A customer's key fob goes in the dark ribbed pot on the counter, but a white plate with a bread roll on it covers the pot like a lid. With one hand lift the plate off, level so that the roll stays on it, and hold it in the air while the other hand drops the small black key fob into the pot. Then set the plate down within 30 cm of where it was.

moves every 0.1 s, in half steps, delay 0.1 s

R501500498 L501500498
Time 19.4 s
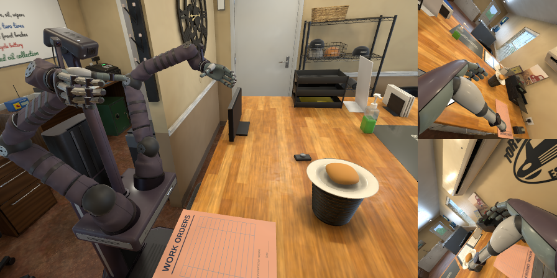C529 R441527373599515502504489401114t515476637i521609641m504609641r487610636l472611618e317585414 L503554485498516401402480499114t515524637i521391641m504391641r487390636l472389618e390565536

R501494498 L501494498
R501480498e500482500 L501480498e500482500
R501462498e500464500 L501462498e500464500
R501444498e501446498 L501444498e501448498
R501436498e502440497 L501436498e501442498
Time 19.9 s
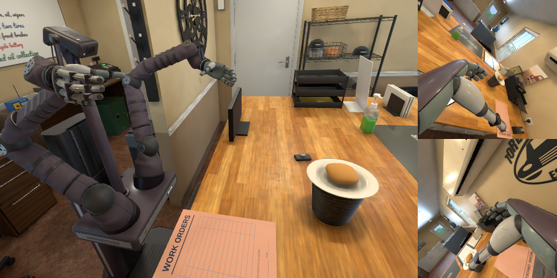C529 R441524373599515502504489401114t515476637i521609641m504609641r487610636l472611618e318583414 L503552485498515401402480499114t515524637i521391641m504391641r487390636l472389618e390563536

R500436497e502440497 L501436498e501442498
R500442497e501442498 L500440497e500444500
R500448497e499446502 L500448497e499446502
R501462498e495456504 L500462497e496450502
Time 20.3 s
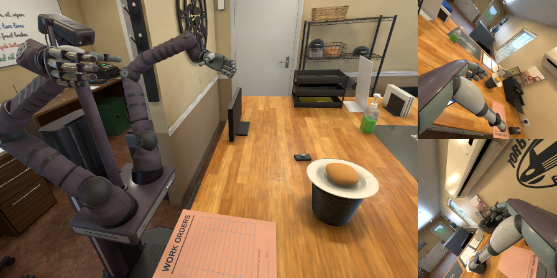C529 R441513373599515502504489401114t515476637i521609641m504609641r487610636l472611618e318571414 L503540485498516401402480499114t515524637i521391641m504391641r487390636l472389618e390551536

L501478498
hold
hold
hold
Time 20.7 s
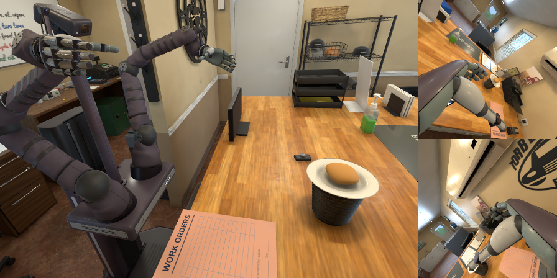C529 R441510373599515502504489401114t515476637i521609641m504609641r487610636l472611618e317568414 L503537485498516401402480499114t515524637i521391641m504391641r487390636l472389618e390547536

hold
Li499500500m500506500r500501500
Li497500500m500528495r500518500l499507503
Li495500500m501563471r501555486l499539507
Li495500500m502562452r503574451l502574485
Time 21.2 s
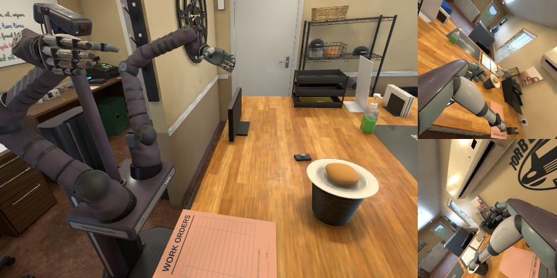C529 R441509374599515502504489401114t515476637i521609641m504609641r487610636l472611618e317568414 L503537485498515401402480499102t515524637i518391641m504424633r488414635l471402623e390547536

Lm502540452r503553441l507570449
Lr503522456l508536442
Ll504504464
Lm500501493r501501492l500499489
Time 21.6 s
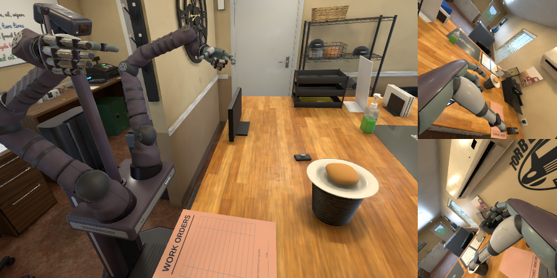C529 R441509374599515502504489401114t515476637i521609641m504609641r487610636l472611618e317568414 L503537485498516401402480499082t515525637i515391641m506464586r491468576l477469568e390547536

R502502497t500504502i500495500m500495500r500495500l500496502 L502500497t500496501i500505500r500499494l501499495
R519512494509500502500t500511502i500488500m500488500r500488500l501490502 L518498489503494502500t500489502i500512500
R541528488519498502500i500488500m500488500r500488500 L542498477508486506500t500486502i500512500
R569546481529498504500t500514501i500488500m500488500r500488500l500487500 L570498463514476508500t500486501i500512500l500500499
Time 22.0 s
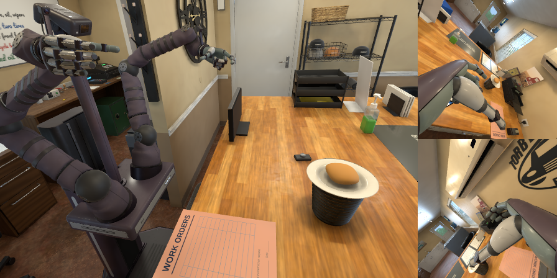C529 R443511373599515503504493400099t515485640i521599641m504599641r488599636l473601621e318566414 L505537484501517401402479496068t515516639i515401641m506465580r491467570l478468563e391547535

R589560474538496506500t500513500i500488500m500488500r500488500l500488500 L591498448519468512500i500512500
R602570471544496505500t500512500i500488500m500488500r500488500l500488500 L604502441520462513500i500512500
R606574472546496505500t500510500i500488500m500488500r500488500l500488500 L611506435522460514500i500512500
R608576473548496506500t500512500i500488500m500488500r500488500l500488500e561444465 L613512435522460514500t500496498i500505500
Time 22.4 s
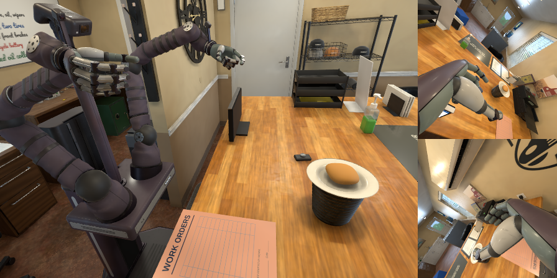C529 R458521370598516509506515401069t515500640i521584641m504584641r488585636l473586621e326559413 L521538476517529406407474476051t515506640i515416641m506465580r491467570l478468563e399542527

R608576473548496506500t500511500i500488500m500488500r500488500l500488500 L612518434523460512500t500489500i500505500
R608576473548496506500t500508500i500488500m500488500r500488500l500488500 L611526435523458512500t500493501i500507499m500500499r500500499l500500499
R608576473548496506500t500505500i500495500m500494500r500494500l500495500 L607532433522458511500t500499500i500502500r500501500l499500500
R606576475548496506500t500504500i500495500m500495500r500495500l500495500 L603542435522458511500t500499499l500500501
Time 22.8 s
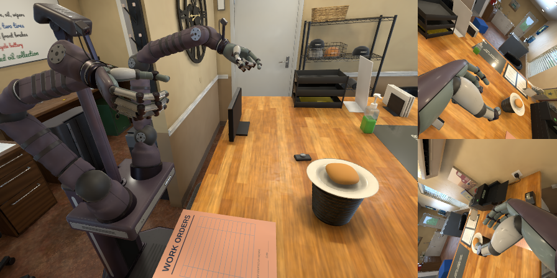C529 R476533366598516515508541409044t515511640i521570641m504570641r488570636l473572621e337550406 L540543466533543416417472452040t515499640i515423640m506465580r491468570l478468562e412540522

R606576475548496506500t500505500i500497500m500496500r500497500 L601550435522458511500t500498499l500500501
R606576475547494507500t500498500m500498500r500497500 L597560437522458511500
R606576475548494506500t500508499i500492499m500495499 L591568438522458511500t500496500i501506499r500499499l500500499
R605576476548496506500t500502500i500498500m500499500 L584578441522458511500t500487500i501516497m500500497r500499497l500500497
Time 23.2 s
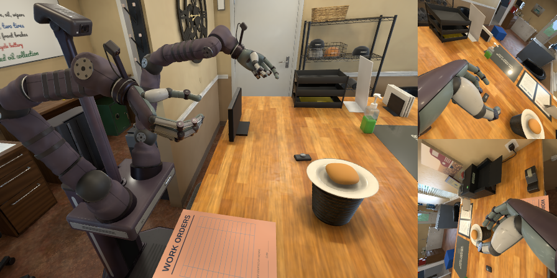C529 R493545362596514522508564423037t515514640i521566641m504567640r488567636l473570621e350543396 L556553457547556431432473432038t515496639i515422640m506465579r491468570l478468563e431542517

R604578478548496506500t500512498i500495498m500497499 L579586444522458511500t500498501i500502500m500501500r500499500l500500499
R604578478548496506500t500499500i500504500m500502500 L571596448523458512500t499503500i499493501r500500501l500500501
R603578479548496506500 L563602449523458512500m500500502
R604580481548496506500 L555608453523460512500l500500501
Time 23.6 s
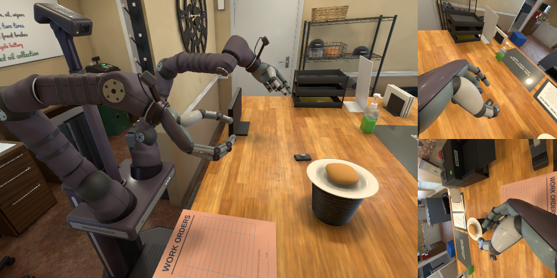C529 R511558358596511528507582443032t515519639i521565640m504566640r488567636l473570621e366539384 L569568450556567451451478415036t515495640i515422640m506465579r491467570l478468563e449548507

R603578482546496505500 L548612456523460512500t500501500
R602580484546496505500 L540616463523460512500
R604580485548496506500 L535620464523460512500
R601582488548496506500 L528622469523460512500
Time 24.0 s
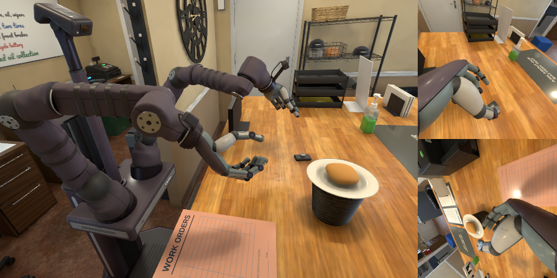C529 R528571356595505532506594467034t515517639i521567640m504567640r488567636l473570621e384541372 L577587444559576473473487405038t515495640i515421640m506465580r491467570l478468563e463557491

R600582490545496506500 L523622470523460512500
R592576494536496505500 L516616475522464511500
R581568498525496504500 L510604480517470510500
R565556503 L507586488512480507500
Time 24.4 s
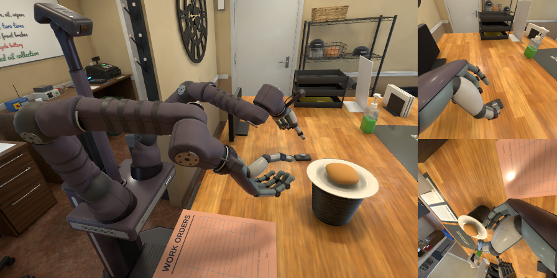C529 R542582354594501534503599487034t515517639i521567640m504567640r488567636l473570621e397545365 L581605441557582492491497400038t515495640i515421640m506465580r491467570l478468563e471566479

R548544509506500499500 L502566494
R530526507 L501542498
R514512505
R503504502500500500500 L499508502
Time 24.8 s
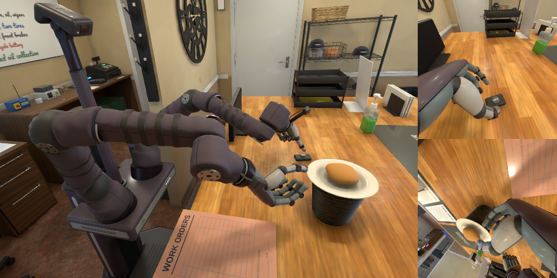C529 R550589355594500535503600491034t515517639i521567640m504567640r488567636l473570621e407549360 L581616440556583499498500400038t515495640i515421640m506465580r491467570l478468563e474574471

hold
R498498503
hold
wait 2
R496496505 L496496505
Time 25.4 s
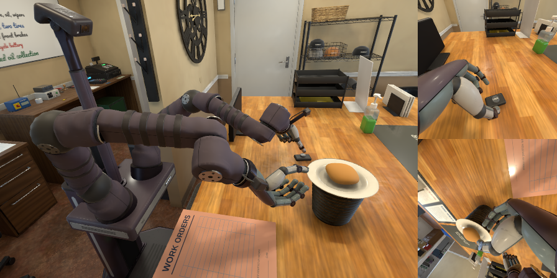C529 R550589355594500535503600491034t515517639i521567640m504567640r488567636l473570621e408550360 L581616440556583499498500400038t515495640i515421640m506465580r491467570l478468563e475574471

hold
R496494505
hold
hold
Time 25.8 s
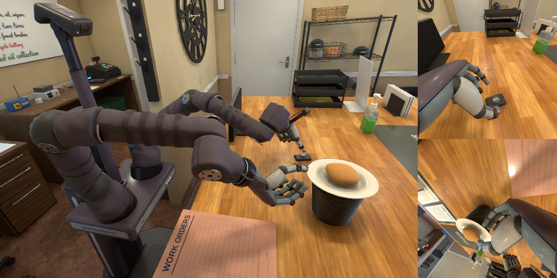C529 R550589355594500535503600491034t515517639i521567640m504567640r488567636l473570621e407549361 L581616440556583499498500400038t515495640i515421640m506465580r491467570l478468563e474574472

hold
R507524508t500504500i500496500m500496500r500496500l500496500 L503522502
R516546515t500507499i500497500m500499500 L510544503498498499500e517524500
R538556523t500503500i500497500m500496500 L518566503
R552548527498500499500t500507499i500497499m500498500 L520570503
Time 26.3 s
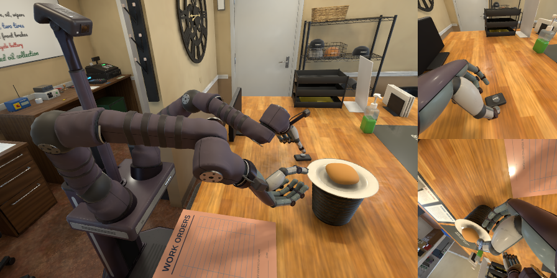C529 R552593356594500535503600491027t515522639i521564640m504565640r488564636l473566621e410551360 L582620440556583499498500400038t515495640i515421640m506465580r491467570l478468563e476576472

R554530528t501515497i499492498m500495499 L516560502
R545514523t500503500i500499500m500499500 L509546502
R528504516t499494501i500502501 L503528502
Rm500502501 L500514503
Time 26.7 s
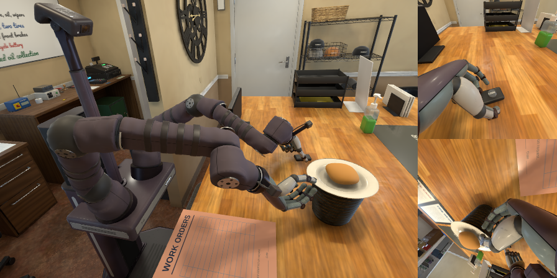C529 R560598360594500535503600491015t516530638i521559639m504561640r488563636l473566621e418554360 L585629440556583499499500400038t515495640i515421640m506465580r491467570l478468563e478580471

hold
hold
hold
hold
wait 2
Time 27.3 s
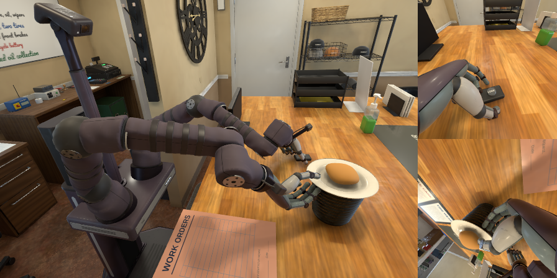C529 R561599361594500535504600491025t515522639i521562640m504563641r488563636l473566621e418554360 L585631440556583499499500400038t515495640i515421640m506465580r491467570l478468563e478580471

R497498500
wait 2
Rt500505500i500496500m500495500r500495500l500495500 Lt500488500i500512500
hold
Ri500496500m500495500r500495500l500495500 Li500512500
Rt500504500i500496500m500495500r500495500l500495500
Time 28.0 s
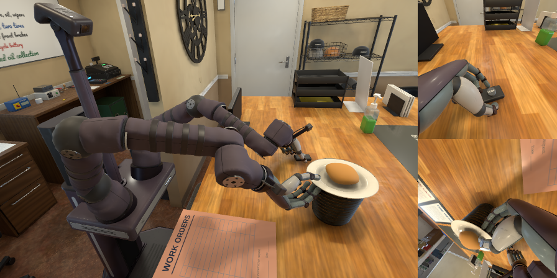C529 R561599360594500535504600491017t515526639i521558640m504558641r488558636l473561621e418554360 L585631440556583499499500400021t515484640i515432641m506465580r491467570l478468563e478580471

Ri500496500m500495500r500495500l500495500 Lt500498500i500505500
Rt500503500i500496500m500495500r500495500l500495500 Lt501504500i501505499
Rt500503500i500496500m500495500r500495500l500495500 Lt501493499i502516495m500500497r500500497l500499497
Rt500504500i500496500m500495500r500495500l500495500 Lt502480496i503524490m500500496r500500496l500500497
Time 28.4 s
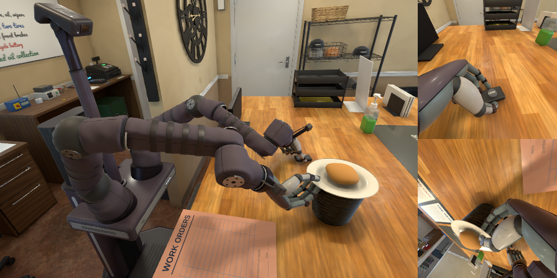C529 R561599360594500535504600491008t515530639i521554640m504552641r488552636l473555621e418554360 L585631440556583499499500400021t515487640i516437640m506465579r491467569l478468562e478580471

Rt500504500i500495500m500500499r500495500l500495500 Lt501474494i502523490m500500496l500500497
Rt500504500i500495500m500501499r500496500l500496500 Lt502469492i503526490m500500496r500500496l500499497
Rt500501500i500501500 Lm501500496l500499497
Rt501509497i499495497m500496499r500498500l500498500 Lm501500496r500499497l500499497
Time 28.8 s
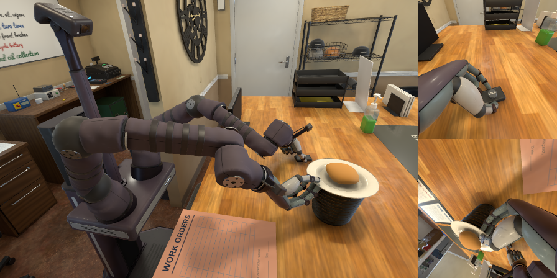C529 R561599360594500535503600491003t515533640i521551641m504552640r488547636l473550621e418554360 L585631440556583499499500400018t515484639i517438640m506465574r491467565l478467558e478580471

Rt502519493i499489495m500493498 Lt503473494i501529488m500500496r500499497l500499497
Rt503526490i499484493m500491497 Lt504475494m500500496r500499497l500499497
Rr500499500 Lt504476495i500528489m500500496r500499497l500499497
Rt502525490i498485493m501491496r500498500l500499500 Lt504478495i501525490m500499497r500499497l500499497
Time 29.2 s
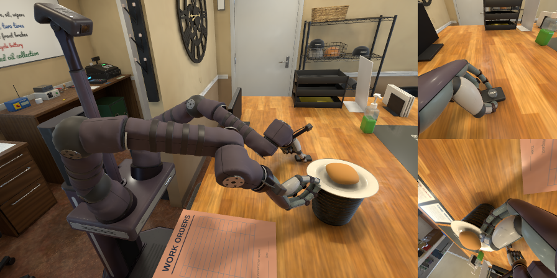C529 R561599360594500535503600491000t516536639i522550640m504550640r487546636l473548621e418554360 L585631440556583499499500400018t514484639i517438641m507465569r491466561l478466554e478580471

Lt503480496i501523491
Rr501496498 Lt502482496i501520492m500498498r499498498l499499499
Rr501496498 Lt501483497i501519493
Lt501483497i502518493
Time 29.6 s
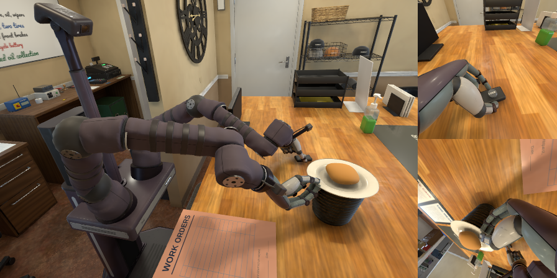C529 R561599361594500535503600491000t516536639i522550640m504550640r488544636l473547621e418554360 L585631440556583499499500400020t516485639i514438641m507463566r491464558l477465552e478580471

Lt501482497
Lt501481496i503519493
Lt501479496
Li503520493
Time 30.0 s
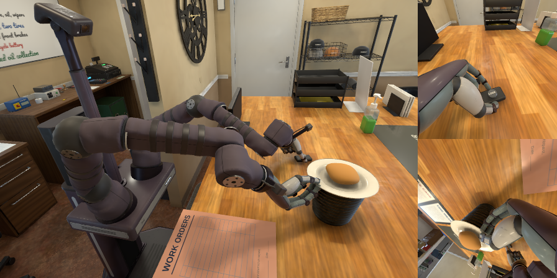C529 R561599361594500535503599490000t516536639i522550640m504550640r488544636l473547621e418554360 L585631440556583499499500400020t516485639i515438641m507462565r490464558l477465552e478580471

hold
Rm500490495
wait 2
R499494502499500494500 L490472503
R499490502500502490500 L485444504
R499482502499502484500 L476412499500510497500
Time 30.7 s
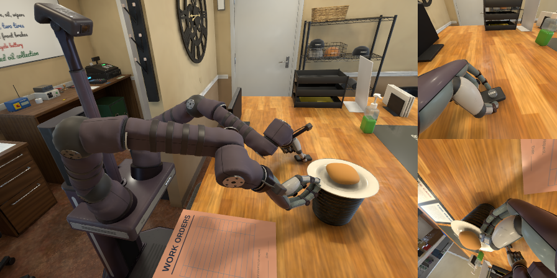C529 R561598360594499535505599490000t516535639i521550640m504549640r488544636l473547621e418554360 L585628440556583499499500400020t516485639i515438641m507462565r490464558l477465552e478579471

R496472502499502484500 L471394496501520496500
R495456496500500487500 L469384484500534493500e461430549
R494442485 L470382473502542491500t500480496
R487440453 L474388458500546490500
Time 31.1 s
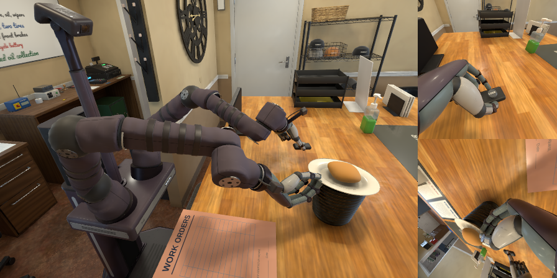C529 R561593360594493535511599490001t516534639i521550641m504550641r488543636l473547621e416553360 L581610437558581491484501401020t516485639i515438641m507462565r490464558l477465552e472568478

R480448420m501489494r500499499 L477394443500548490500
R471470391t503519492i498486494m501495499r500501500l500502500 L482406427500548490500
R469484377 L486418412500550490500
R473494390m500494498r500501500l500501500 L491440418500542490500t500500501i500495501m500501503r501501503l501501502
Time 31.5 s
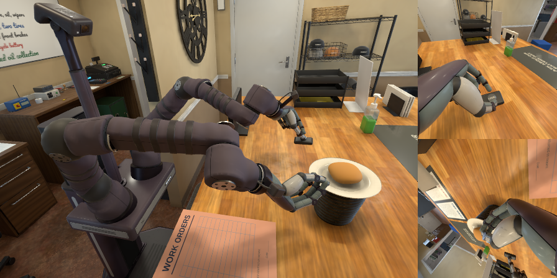C529 R558586345594492534512599490000t515543637i522548640m505545639r488542635l473549621e414554356 L578595426558578476458502409000t516468636i517456635m507462565r490464558l477465552e466561481

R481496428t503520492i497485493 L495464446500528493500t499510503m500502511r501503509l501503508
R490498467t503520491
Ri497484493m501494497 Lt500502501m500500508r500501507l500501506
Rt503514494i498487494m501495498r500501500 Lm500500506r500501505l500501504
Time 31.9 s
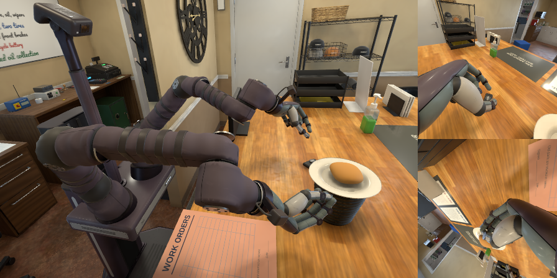C529 R555586335593492535512599490000t514543637i521549641m504544639r488543635l473549621e413556353 L577591418556577469448504415012t515478639i515439640m507464576r491467567l478468560e465561481

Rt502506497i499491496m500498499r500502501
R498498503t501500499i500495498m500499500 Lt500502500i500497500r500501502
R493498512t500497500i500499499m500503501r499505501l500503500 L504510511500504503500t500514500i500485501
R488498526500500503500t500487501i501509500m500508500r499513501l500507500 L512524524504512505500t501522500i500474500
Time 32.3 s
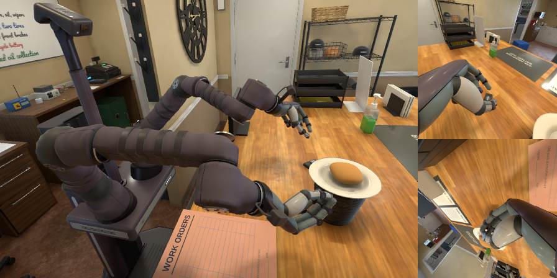C529 R555586335593492535512599490000t515539638i522548641m504544640r488545636l473549621e413556353 L577591418556577469447504415017t515482640i515434640m507465580r491468570l478468562e465561481

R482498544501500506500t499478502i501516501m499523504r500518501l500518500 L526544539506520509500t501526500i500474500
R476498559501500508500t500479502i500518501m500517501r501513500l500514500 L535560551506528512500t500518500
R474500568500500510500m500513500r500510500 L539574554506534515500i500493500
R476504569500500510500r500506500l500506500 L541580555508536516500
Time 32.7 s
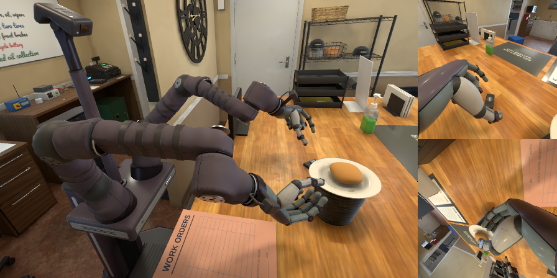C529 R552587343594495535509599490033t514518640i522566641m504564641r488563636l473565621e410553356 L582600424547581465436503423056t515508640i515408641m507465580r491468570l478468563e468562487

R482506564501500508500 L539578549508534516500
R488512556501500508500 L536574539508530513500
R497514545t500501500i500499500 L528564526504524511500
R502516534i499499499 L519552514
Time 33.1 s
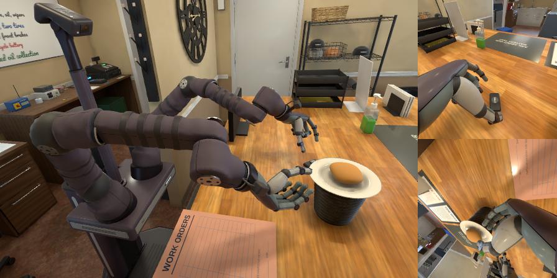C529 R550588352594499535505599491036t515516640i522568641m503566641r488567636l473570621e408550359 L587611430535586462425501434057t515508640i515408641m507465580r491468570l478468563e471564492

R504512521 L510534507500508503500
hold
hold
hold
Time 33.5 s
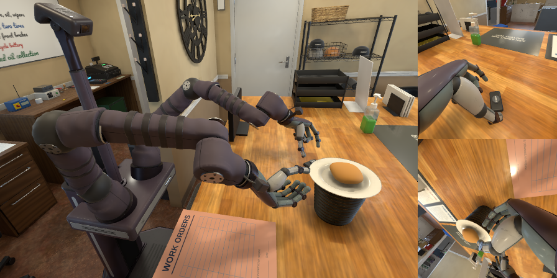C529 R551590355594500535504600491034t515517640i521567640m503566641r488567636l473570621e409550360 L589617431531586460421500438057t515508640i515408641m507465580r491468570l478468563e473567493

hold
R506516505t501501500m501499500r500496500l500496500 L501514498
R516532509t501508499i500497499m501498499 L502530494500502500500
R532546514499498502500t500504500i500496500m500496500 L504548491e518522496
R546546519t500509498i500496499m500497499 L506554489500502500500e520524497
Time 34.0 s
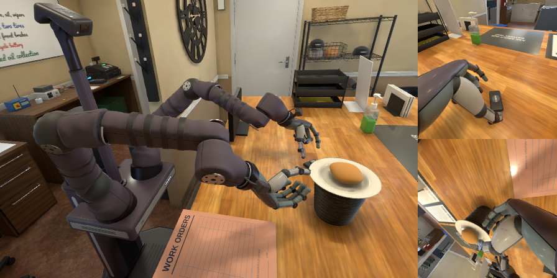C529 R553593356594500535504600491029t515521639i521565640m504565640r488564636l473566621e411551360 L589620431531587460421500439057t515508640i515408641m507465580r491468570l478468563e474568493

R552536521t500499501i500498501m500498501 L506554492
R550522523t501507499i500498499m500499499 L504548491
R543508519t500496501i500500501m500500501 L504538495
R531502516 L500528497
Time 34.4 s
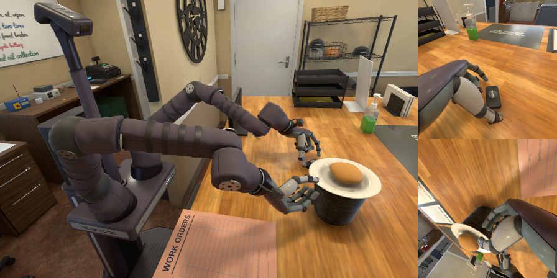C529 R561599359593500536503600491021t515526639i521562640m504562640r488563636l473566621e419555360 L591628429530587460421500439057t515508640i515408641m507465580r491468570l478468563e477571492

R518500509 L498516499
R508498506
hold
hold
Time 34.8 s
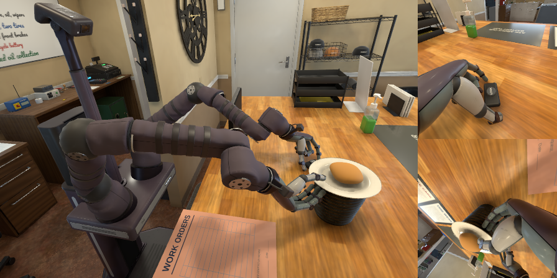C529 R564600360593500535503600491026t515521640i521563641m504563641r488563636l473566621e422555360 L591631429530587460421500439057t515508640i515408641m507465580r491468570l478468563e477572492

hold
hold
Rt500505500i500495500m500494499r500494500l500495500 Lt500490500i500512500
hold
Rt500505500i500494500m500494500r500494500l500495500 L497498500t500490500i500512500
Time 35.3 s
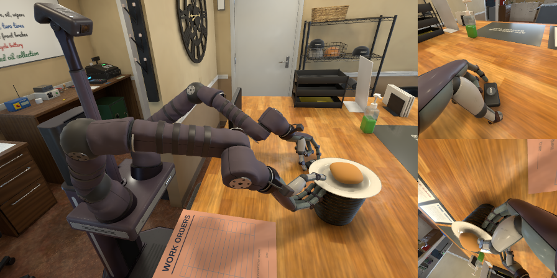C529 R565599360594500535503600491019t515525640i521559641m504558640r488559636l473562621e422555360 L591631428530587460421500439047t516502640i515416641m507465580r491468570l478468563e477572492

Rt500504500i500494500m500495500r500494500l500495500 Lt499489500
Rt500504500i500495500m500495500r500494500l500495500 L497498500i499505500
Rt500504500i500494500m500495500r500494500l500495500 Lt499501500i499501500
Rt500504500i500494500m500495500r500494499l500495500 Lt500494500i501513498m500500498r500500498l500500499
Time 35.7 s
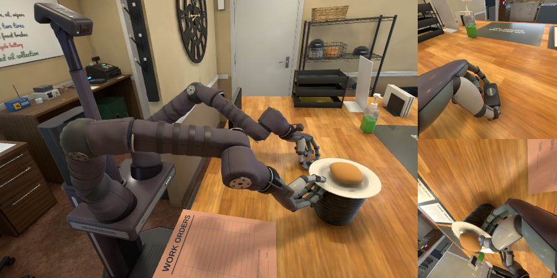C529 R565600360594500535503600491008t515529640i521553641m504552640r488552636l473556621e422556360 L591631428530587460421500439040t515497640i515419641m507465580r491468570l478468563e477572492

Rt500504500i500499500m500495500r500494500l500495500 Lt501482499i502524495m500500496r500500496l500500497
Rt500505500i500501499m500495500r500496500l500495500 Lt501472497i502530492
Rt500502500m500499500l500496500 Li502527492m500500496r500500496l500499497
Rt501509497i500492497m500497498r500497500l500495500 Lt501469496i502529492m500500496r500499496l500499497
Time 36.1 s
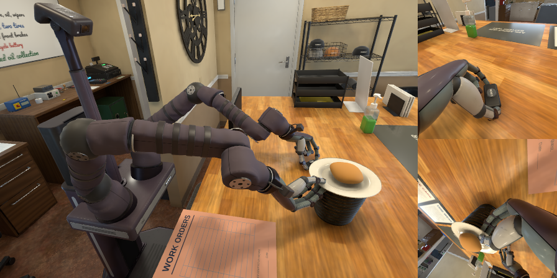C529 R565600360594500535503600491003t515533640i521552640m504549642r488546636l473550621e422555360 L591631428530587460421500439038t516497640i515423640m507465576r491468566l478468559e477572492

Rt502519493i499486495m500494496 Lm500500496l500499497
Rt502527489i498483493m501491495r501496498 Lm500500496r500499497l500499497
Rr501495497 Lm500500496r500499497l500499497
Rl500499500
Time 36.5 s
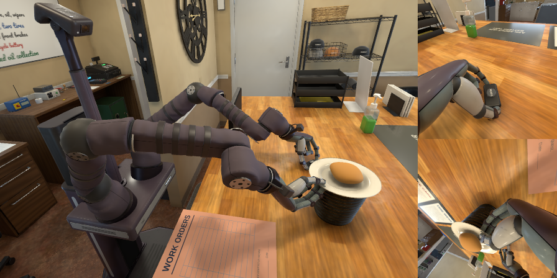C529 R565600360594501535503600490000t516534639i521549640m505548640r488544636l473546621e422555360 L591631428530587460421500439038t516497640i515423640m507464571r491466561l478467555e477572492

Rr500497498 Lm500499496r500499497l500499497
R497496500500500497500m500491495 L499492502
R497492500500500493500 L497480500
R497486500500502487500 L497464500m500499498r499498499l499499499
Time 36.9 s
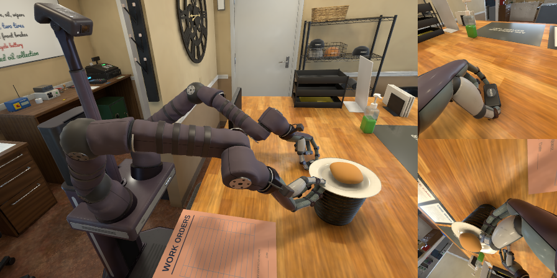C529 R565599360594500535504599490000t515534639i520549640m505548640r487544635l473546621e421555360 L591631428530587460421500439038t515496640i515423640m507464567r491465558l478466553e477572492

R498478503500502483500 L497444500
R498472503499500484500 L496436502
R498470503500500490500 L497434500
R497474500 L497448500
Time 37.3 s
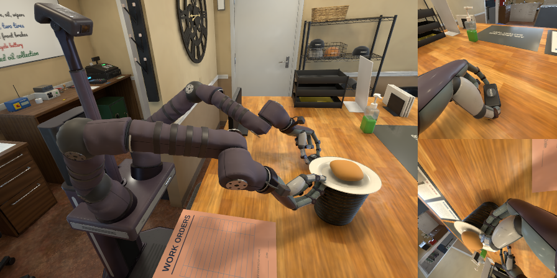C529 R565596360593493535511599490000t515534640i520549640m504549640r487544635l473546621e420555360 L591622428530587460421500439039t515496640i515423640m507463565r490463558l477465552e475570491

L497466500t501471496
hold
hold
hold
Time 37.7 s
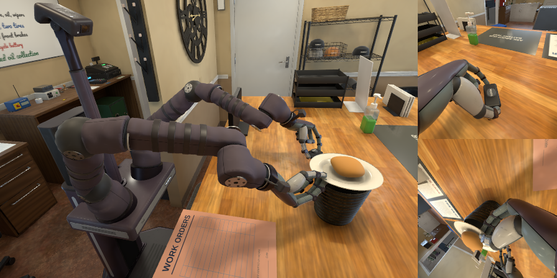C529 R565594360593493535511599490000t515534640i520549640m504549640r487544635l473546621e419554360 L591618428530587460421500439039t515496640i515423640m507463565r490463558l477465552e475569491

R499496502501500496500
hold
Lt501472497i503528493
R498498503501500498500
hold
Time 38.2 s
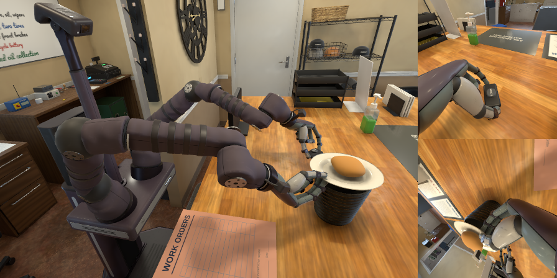C529 R565594360593492535512599490000t515534640i520549640m504549640r487544635l473546621e419554360 L591618428530587460421500439039t515496640i516423640m507463565r490463558l477465552e475569491

hold
R495476494 L497470500
R493458480t502527489m500491496r501498500 L497440498500502500500
R487450448 L495404486496506495500
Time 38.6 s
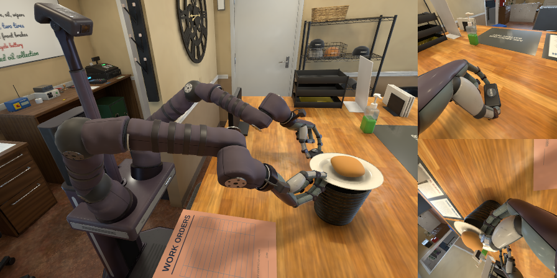C529 R565593360593492535512599490000t515534640i520549640m504549640r487544635l473546621e419554360 L591616428530587460421500439039t515496640i516423641m507463565r490463558l477465552e475569490

R478458416e490514467 L492384474492512491500
R471472391e489522457 L490378450488516489500
R469484377e493528452 L487386428487520488500
R467492373e497532453 L483408402485520486500
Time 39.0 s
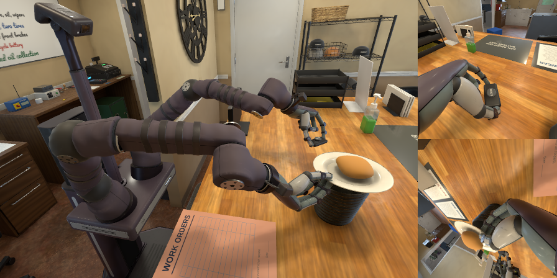C529 R562587349593492535512599490000t515534640i520549640m504549640r488544636l473546621e417555357 L590601424531584456418501443039t515496640i516423641m507463565r490463558l477465552e473567489

R469496374e502536454 L482428384485522486500
R470496380e505536456 L478452372484520488500
R472496394e507536460 L479470364484520488500
R477496413e510532467 L478486362484520485500
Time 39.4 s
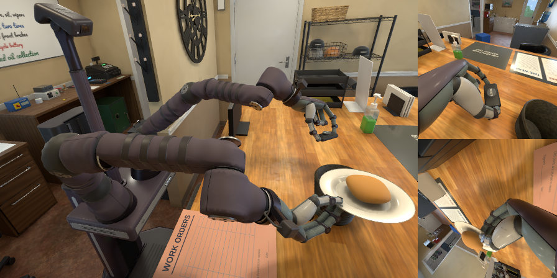C529 R557587326593492535512599490000t515534640i520549640m504549640r488544636l473546621e417562348 L587587403531577445411502454039t515496640i516423641m507463565r490463558l477465552e473570478

R482496434e509526474 L477498363484520485500t502471497i501529492
R487496460e509518484 L479506374485520486500
Re506510492 L483512390486516489500
L484514411489512492500
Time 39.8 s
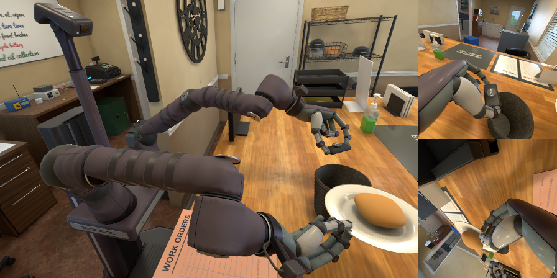C529 R554587315593492535512599490000t515534640i520549640m504549640r488544636l473546621e417564345 L584586381529570435407506464039t516496640i515423640m507463565r490463558l477465552e474575468

L489512432492508494500
L491508458
hold
Lt502472497i503528493
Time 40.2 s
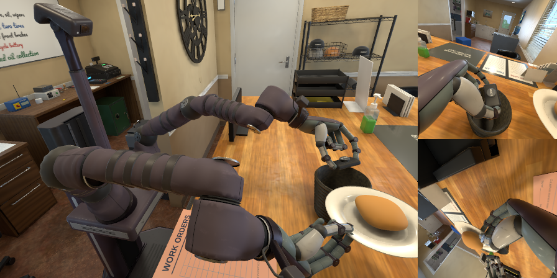C529 R554587315593492535512599490000t515534640i520549640m504549640r488544636l473546621e417564345 L583588370528567431405507468039t516496640i515423640m507463565r490463558l477465552e474579462

hold
hold
R498496503500500500500
hold
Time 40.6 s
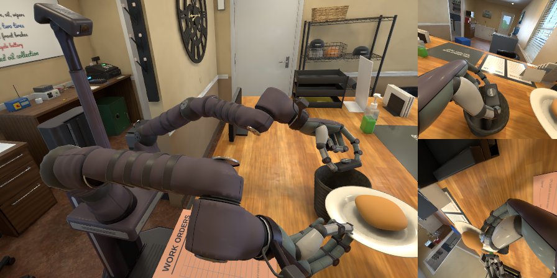C529 R554587315593492535512599490000t515534640i520549640m504549640r488544636l473546621e417564345 L583588369528567431406507468039t516496640i516423641m507463565r490463558l477465552e474579462

hold
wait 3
R499494504
hold
Rt501528488i499484493r500499500 L496498505
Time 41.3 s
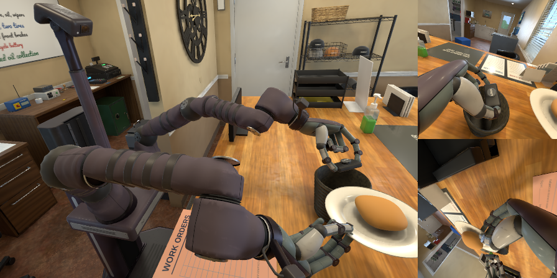C529 R554587315593493535512599490000t515534640i520549640m504549640r488544636l473546621e417564346 L583589369528567431406507468039t516496640i516423641m507463565r490463558l477465552e474579462

R499496504
hold
Ri497486493r501497498
hold
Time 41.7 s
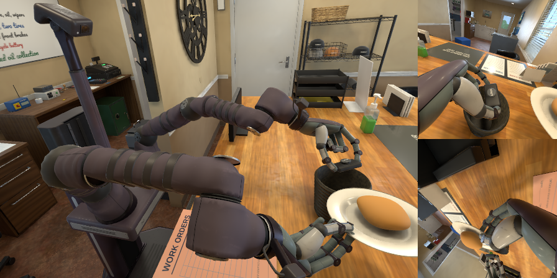C529 R554587315593493535512599490000t515533640i522548640m504549640r487545637l473546621e418564346 L583589369528567431406507468039t516496640i516423641m507463565r490463558l477465552e474579462

hold
hold
Ri499485493r500499500
hold
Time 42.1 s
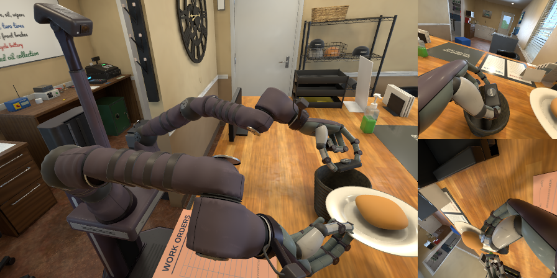C529 R554587315593493535512599490000t515534640i520549640m504549640r488544636l473546621e418564346 L583589369528567431406507468039t516496640i516423641m507463565r490463558l477465552e474579462

L495514504
L495534504
L495548506e511498528
L496548505
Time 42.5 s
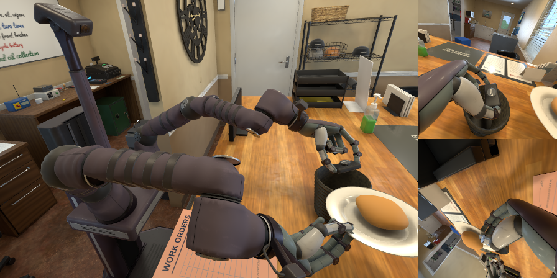C529 R554587315593493535512599490000t515534640i520548640m504549640r488544636l473546621e418564346 L582592369528567431406507468039t516496640i516423641m507463565r490463558l477465552e474578464

L496536505
hold
hold
hold
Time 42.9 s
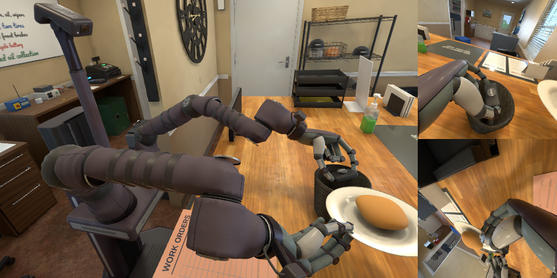C529 R554587315593493535512599490000t515534640i520548640m504549640r488544636l473546621e418564346 L582597369528567431406507468039t516496640i516423641m507463565r490463558l477465552e475578467

hold
Lt502483499i500518496
Lt500497500i500503500
Lt500502500i500498500
Lt499504500i501496500
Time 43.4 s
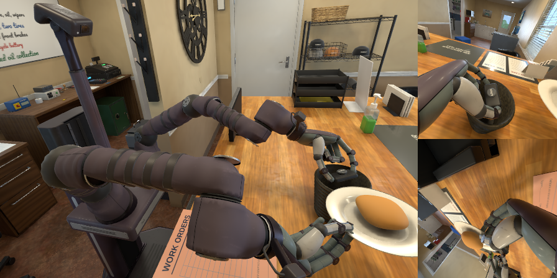C529 R554587315593493535512599490000t515534640i520548640m504549640r488544636l473546621e418564346 L582597369528567431406507468041t517498640i516422641m507463565r490463558l477465552e475578467

Lt499507500i500493500m500501502r500501502l500501502
Li500493500m500501507r500502506l501502505
Lt499502500i499495500m500502510r501504508l501502505
Li499499500m500502509r501503508l501501506
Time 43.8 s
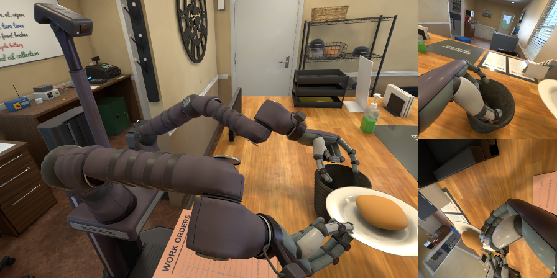C529 R554587315593493535512599490000t515534640i520548640m504549640r488544636l473546621e418564346 L582597369528567431405507468051t516504640i516414641m507464570r490465562l477466555e475578467

Lm500501507r501502506l500501506
Lt500499500
L496494502m500499503r500500502
L496482502l500501501
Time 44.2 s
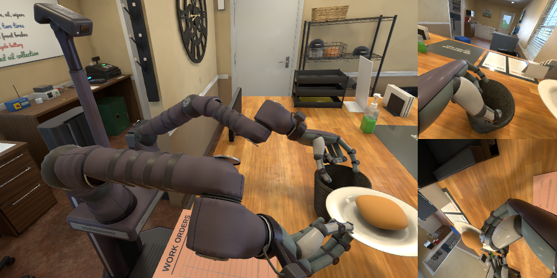C529 R554587315593493535512599490000t515534640i520548640m504549640r488544636l473546621e418564346 L582597369528567431405507468049t515503640i515414641m507465579r491468569l478468562e475578467

R500496513 L495458506
R505496536 L492426517
R513496567502500497500 L485406536504498501500
R520496597504500498500 L474404568510496500500
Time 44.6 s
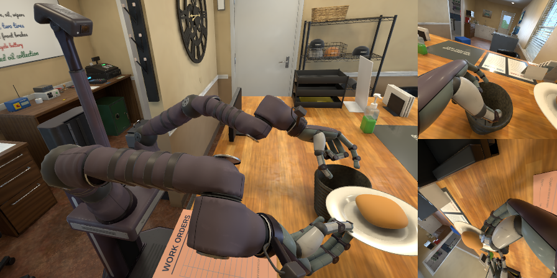C529 R555587318593492535512599490000t515534640i520548640m504549640r488544636l473546621e417563347 L582590370528567431406507468049t515503640i515414641m507465580r491468570l478469563e474577466

R523496617505500496500 L464418595516494502500
R526498629507500498500 L456438617519492502500
R527500635e503476532 L451454626522492501500e463424600
R528504633506500499500 L449466629522492501500e459430602
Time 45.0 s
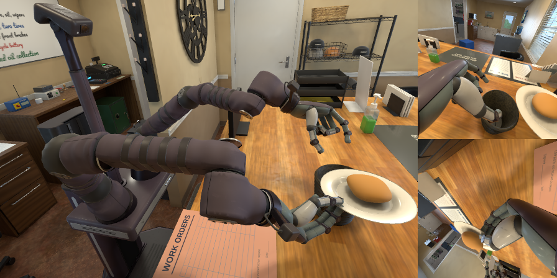C529 R558587333593491535513599493000t515534640i520548640m504549640r488544636l473546621e417559351 L578579383530571437406509466049t515503640i515414641m507465580r491468570l478469563e470568473

R527512628504500498500 L451474626522492501500
R523526612 L454478615520494503500
R516542589 L460482600518494503500
R510550557 L467486580513496502500
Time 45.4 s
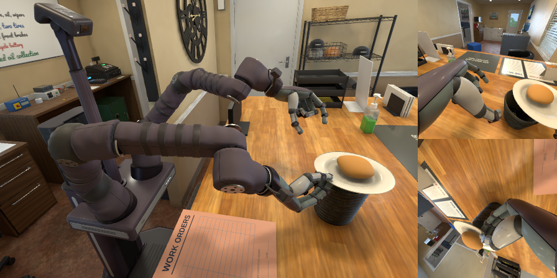C529 R564590355593490534513599495000t515534640i520548640m504549640r488544636l473546621e419556358 L570574405533579447408513463049t515503640i515414641m507465580r491468570l478469563e461555492

R503548530501500498500 L476490559512496501500
R500538513 L485494534
R499528504
R499520502
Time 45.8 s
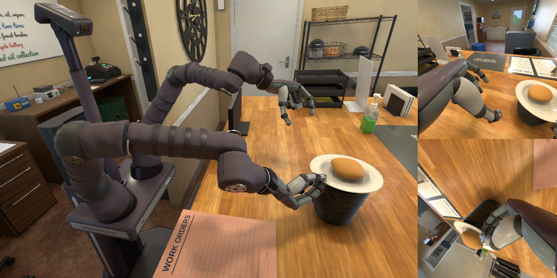C529 R565597360593490534513599495000t515534640i520548640m504549640r488544636l473546621e420556358 L567573414533582452409515462049t515503640i515414641m507465580r491468570l478469563e457553496

R499512502
hold
hold
L498498503
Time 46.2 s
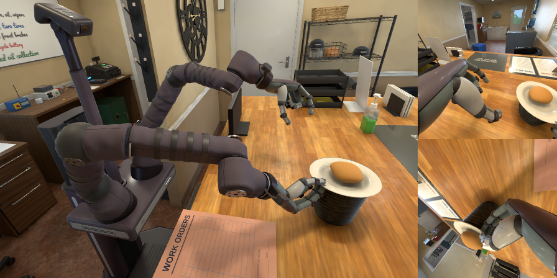C529 R565600360593490534513599495000t515534640i520548640m504549640r488544636l473546621e420557357 L566573414533582453409515462049t515503640i515414641m507465580r491468570l478469563e457553496

hold
L498498503
hold
hold
R497498500 L497498500
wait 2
L497498500
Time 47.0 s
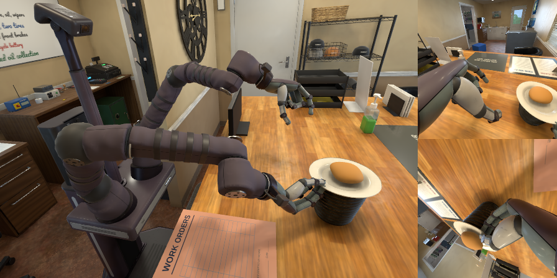C529 R565600360593490534513599495000t515534640i520548640m504549640r488544636l473546621e420557357 L566573414533582453409515462049t515503640i515414641m507465580r491468570l478469563e457553496

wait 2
Rt501524491i500487494m501493497
Rt500510497i500495498m500497499r500499500
Rt500499500i500501500m500501500r500501500l500501500
Rt500497500i499503500m500503500r500503500l500503500
R499498502500500500500t500496500i500505500m500505500r500504500l500505500
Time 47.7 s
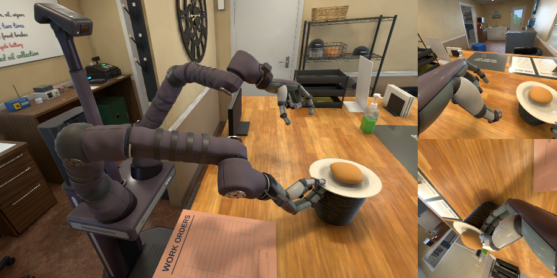C529 R565600360593489534513599495002t515532640i520550640m504549641r487545637l473546621e420557357 L566573414533582453409515462049t515503640i515414641m507465580r491468570l478469563e457553496

Rt500487500i500512500m500515500r500517499l500520500
Rt500477500i500529500m500522500r500525500l499530500
Rt500473499i500532499m500524500r500528500l500530501
R496500502t500480499i500522499r501518500
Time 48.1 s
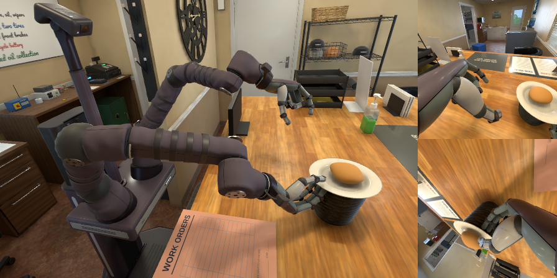C529 R565600360593489534513599495040t515515640i520571641m504568641r487566636l472571621e420557357 L566573414533582453409515462049t515503640i515414641m507465580r491468570l478469563e457553496

Ri501508500m500513500r500512500l501512499
Ri501500501m500507500r500508500
Rl500504499
hold
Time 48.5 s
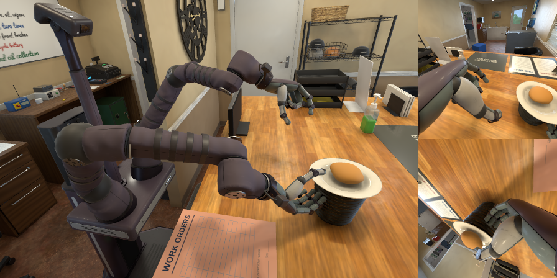C529 R565600360593489534513599495070t515500639i521585641m504584641r488583636l473587621e420557357 L566573414533582453409515462049t515503640i515414641m507465580r491468570l478469563e457553496

hold
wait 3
R487496498
R472496491
R448490483
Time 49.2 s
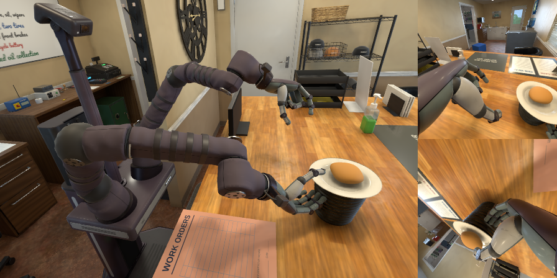C529 R564600360593489534513599495070t515500639i521584641m504584641r487585636l473588621e419556357 L566573414533582453409515462049t515503640i515414641m507465580r491468570l478469563e457553496

R426482475
R413470470
R410458467
R419448472
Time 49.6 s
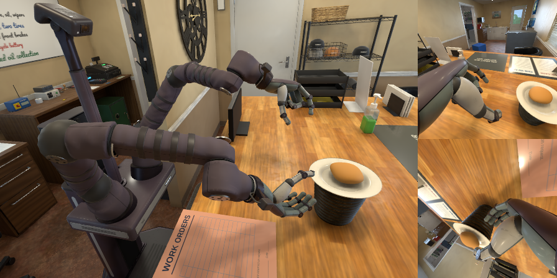C529 R553597355593489534513599495070t515500639i521584641m504584641r487585636l473588621e408552356 L566573414533582453409515462049t515503640i515414641m507465580r491468570l478469563e457553496

R431444476
R448448483
R461454489
R475468494
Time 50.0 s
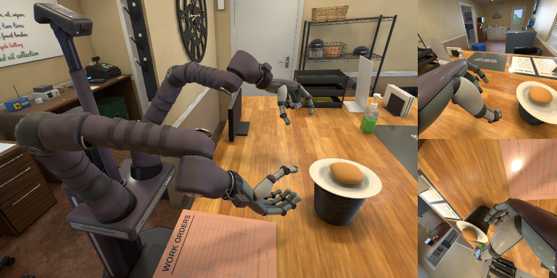C529 R543590352593489534513599495070t515500639i521584641m504584641r487585636l473588621e400549358 L566573414533582453409515462049t515503640i515414641m507465580r491468570l478469563e457553496

hold
hold
hold
hold
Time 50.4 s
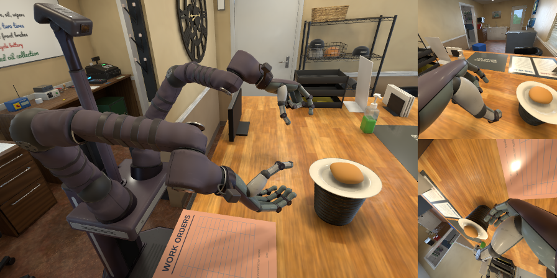C529 R540586351593489534513599495070t515500639i521584641m504584641r487585636l473588621e398547360 L566573414533582453409515462049t515503640i515414641m507465580r491468570l478469563e457553496

hold
hold
hold
hold
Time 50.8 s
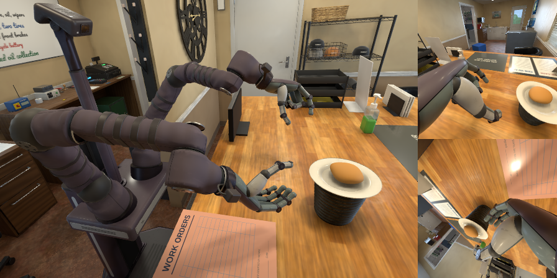C529 R540586351593489534513599495070t515500639i521584641m504584641r487585636l473588621e398547360 L566573414533582453409515462049t515503640i515414641m507465580r491468570l478469563e457553496

hold
hold
hold
hold
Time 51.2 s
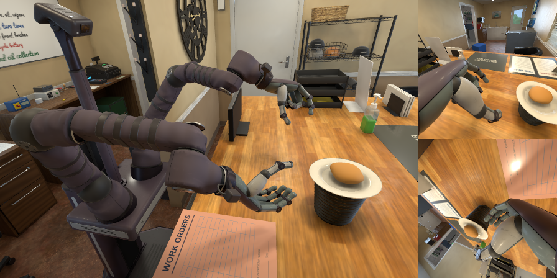C529 R540586351593489534513599495070t515500639i521584641m504584641r487585636l473588621e398547360 L566573414533582453409515462049t515503640i515414641m507465580r491468570l478469563e457553496

done
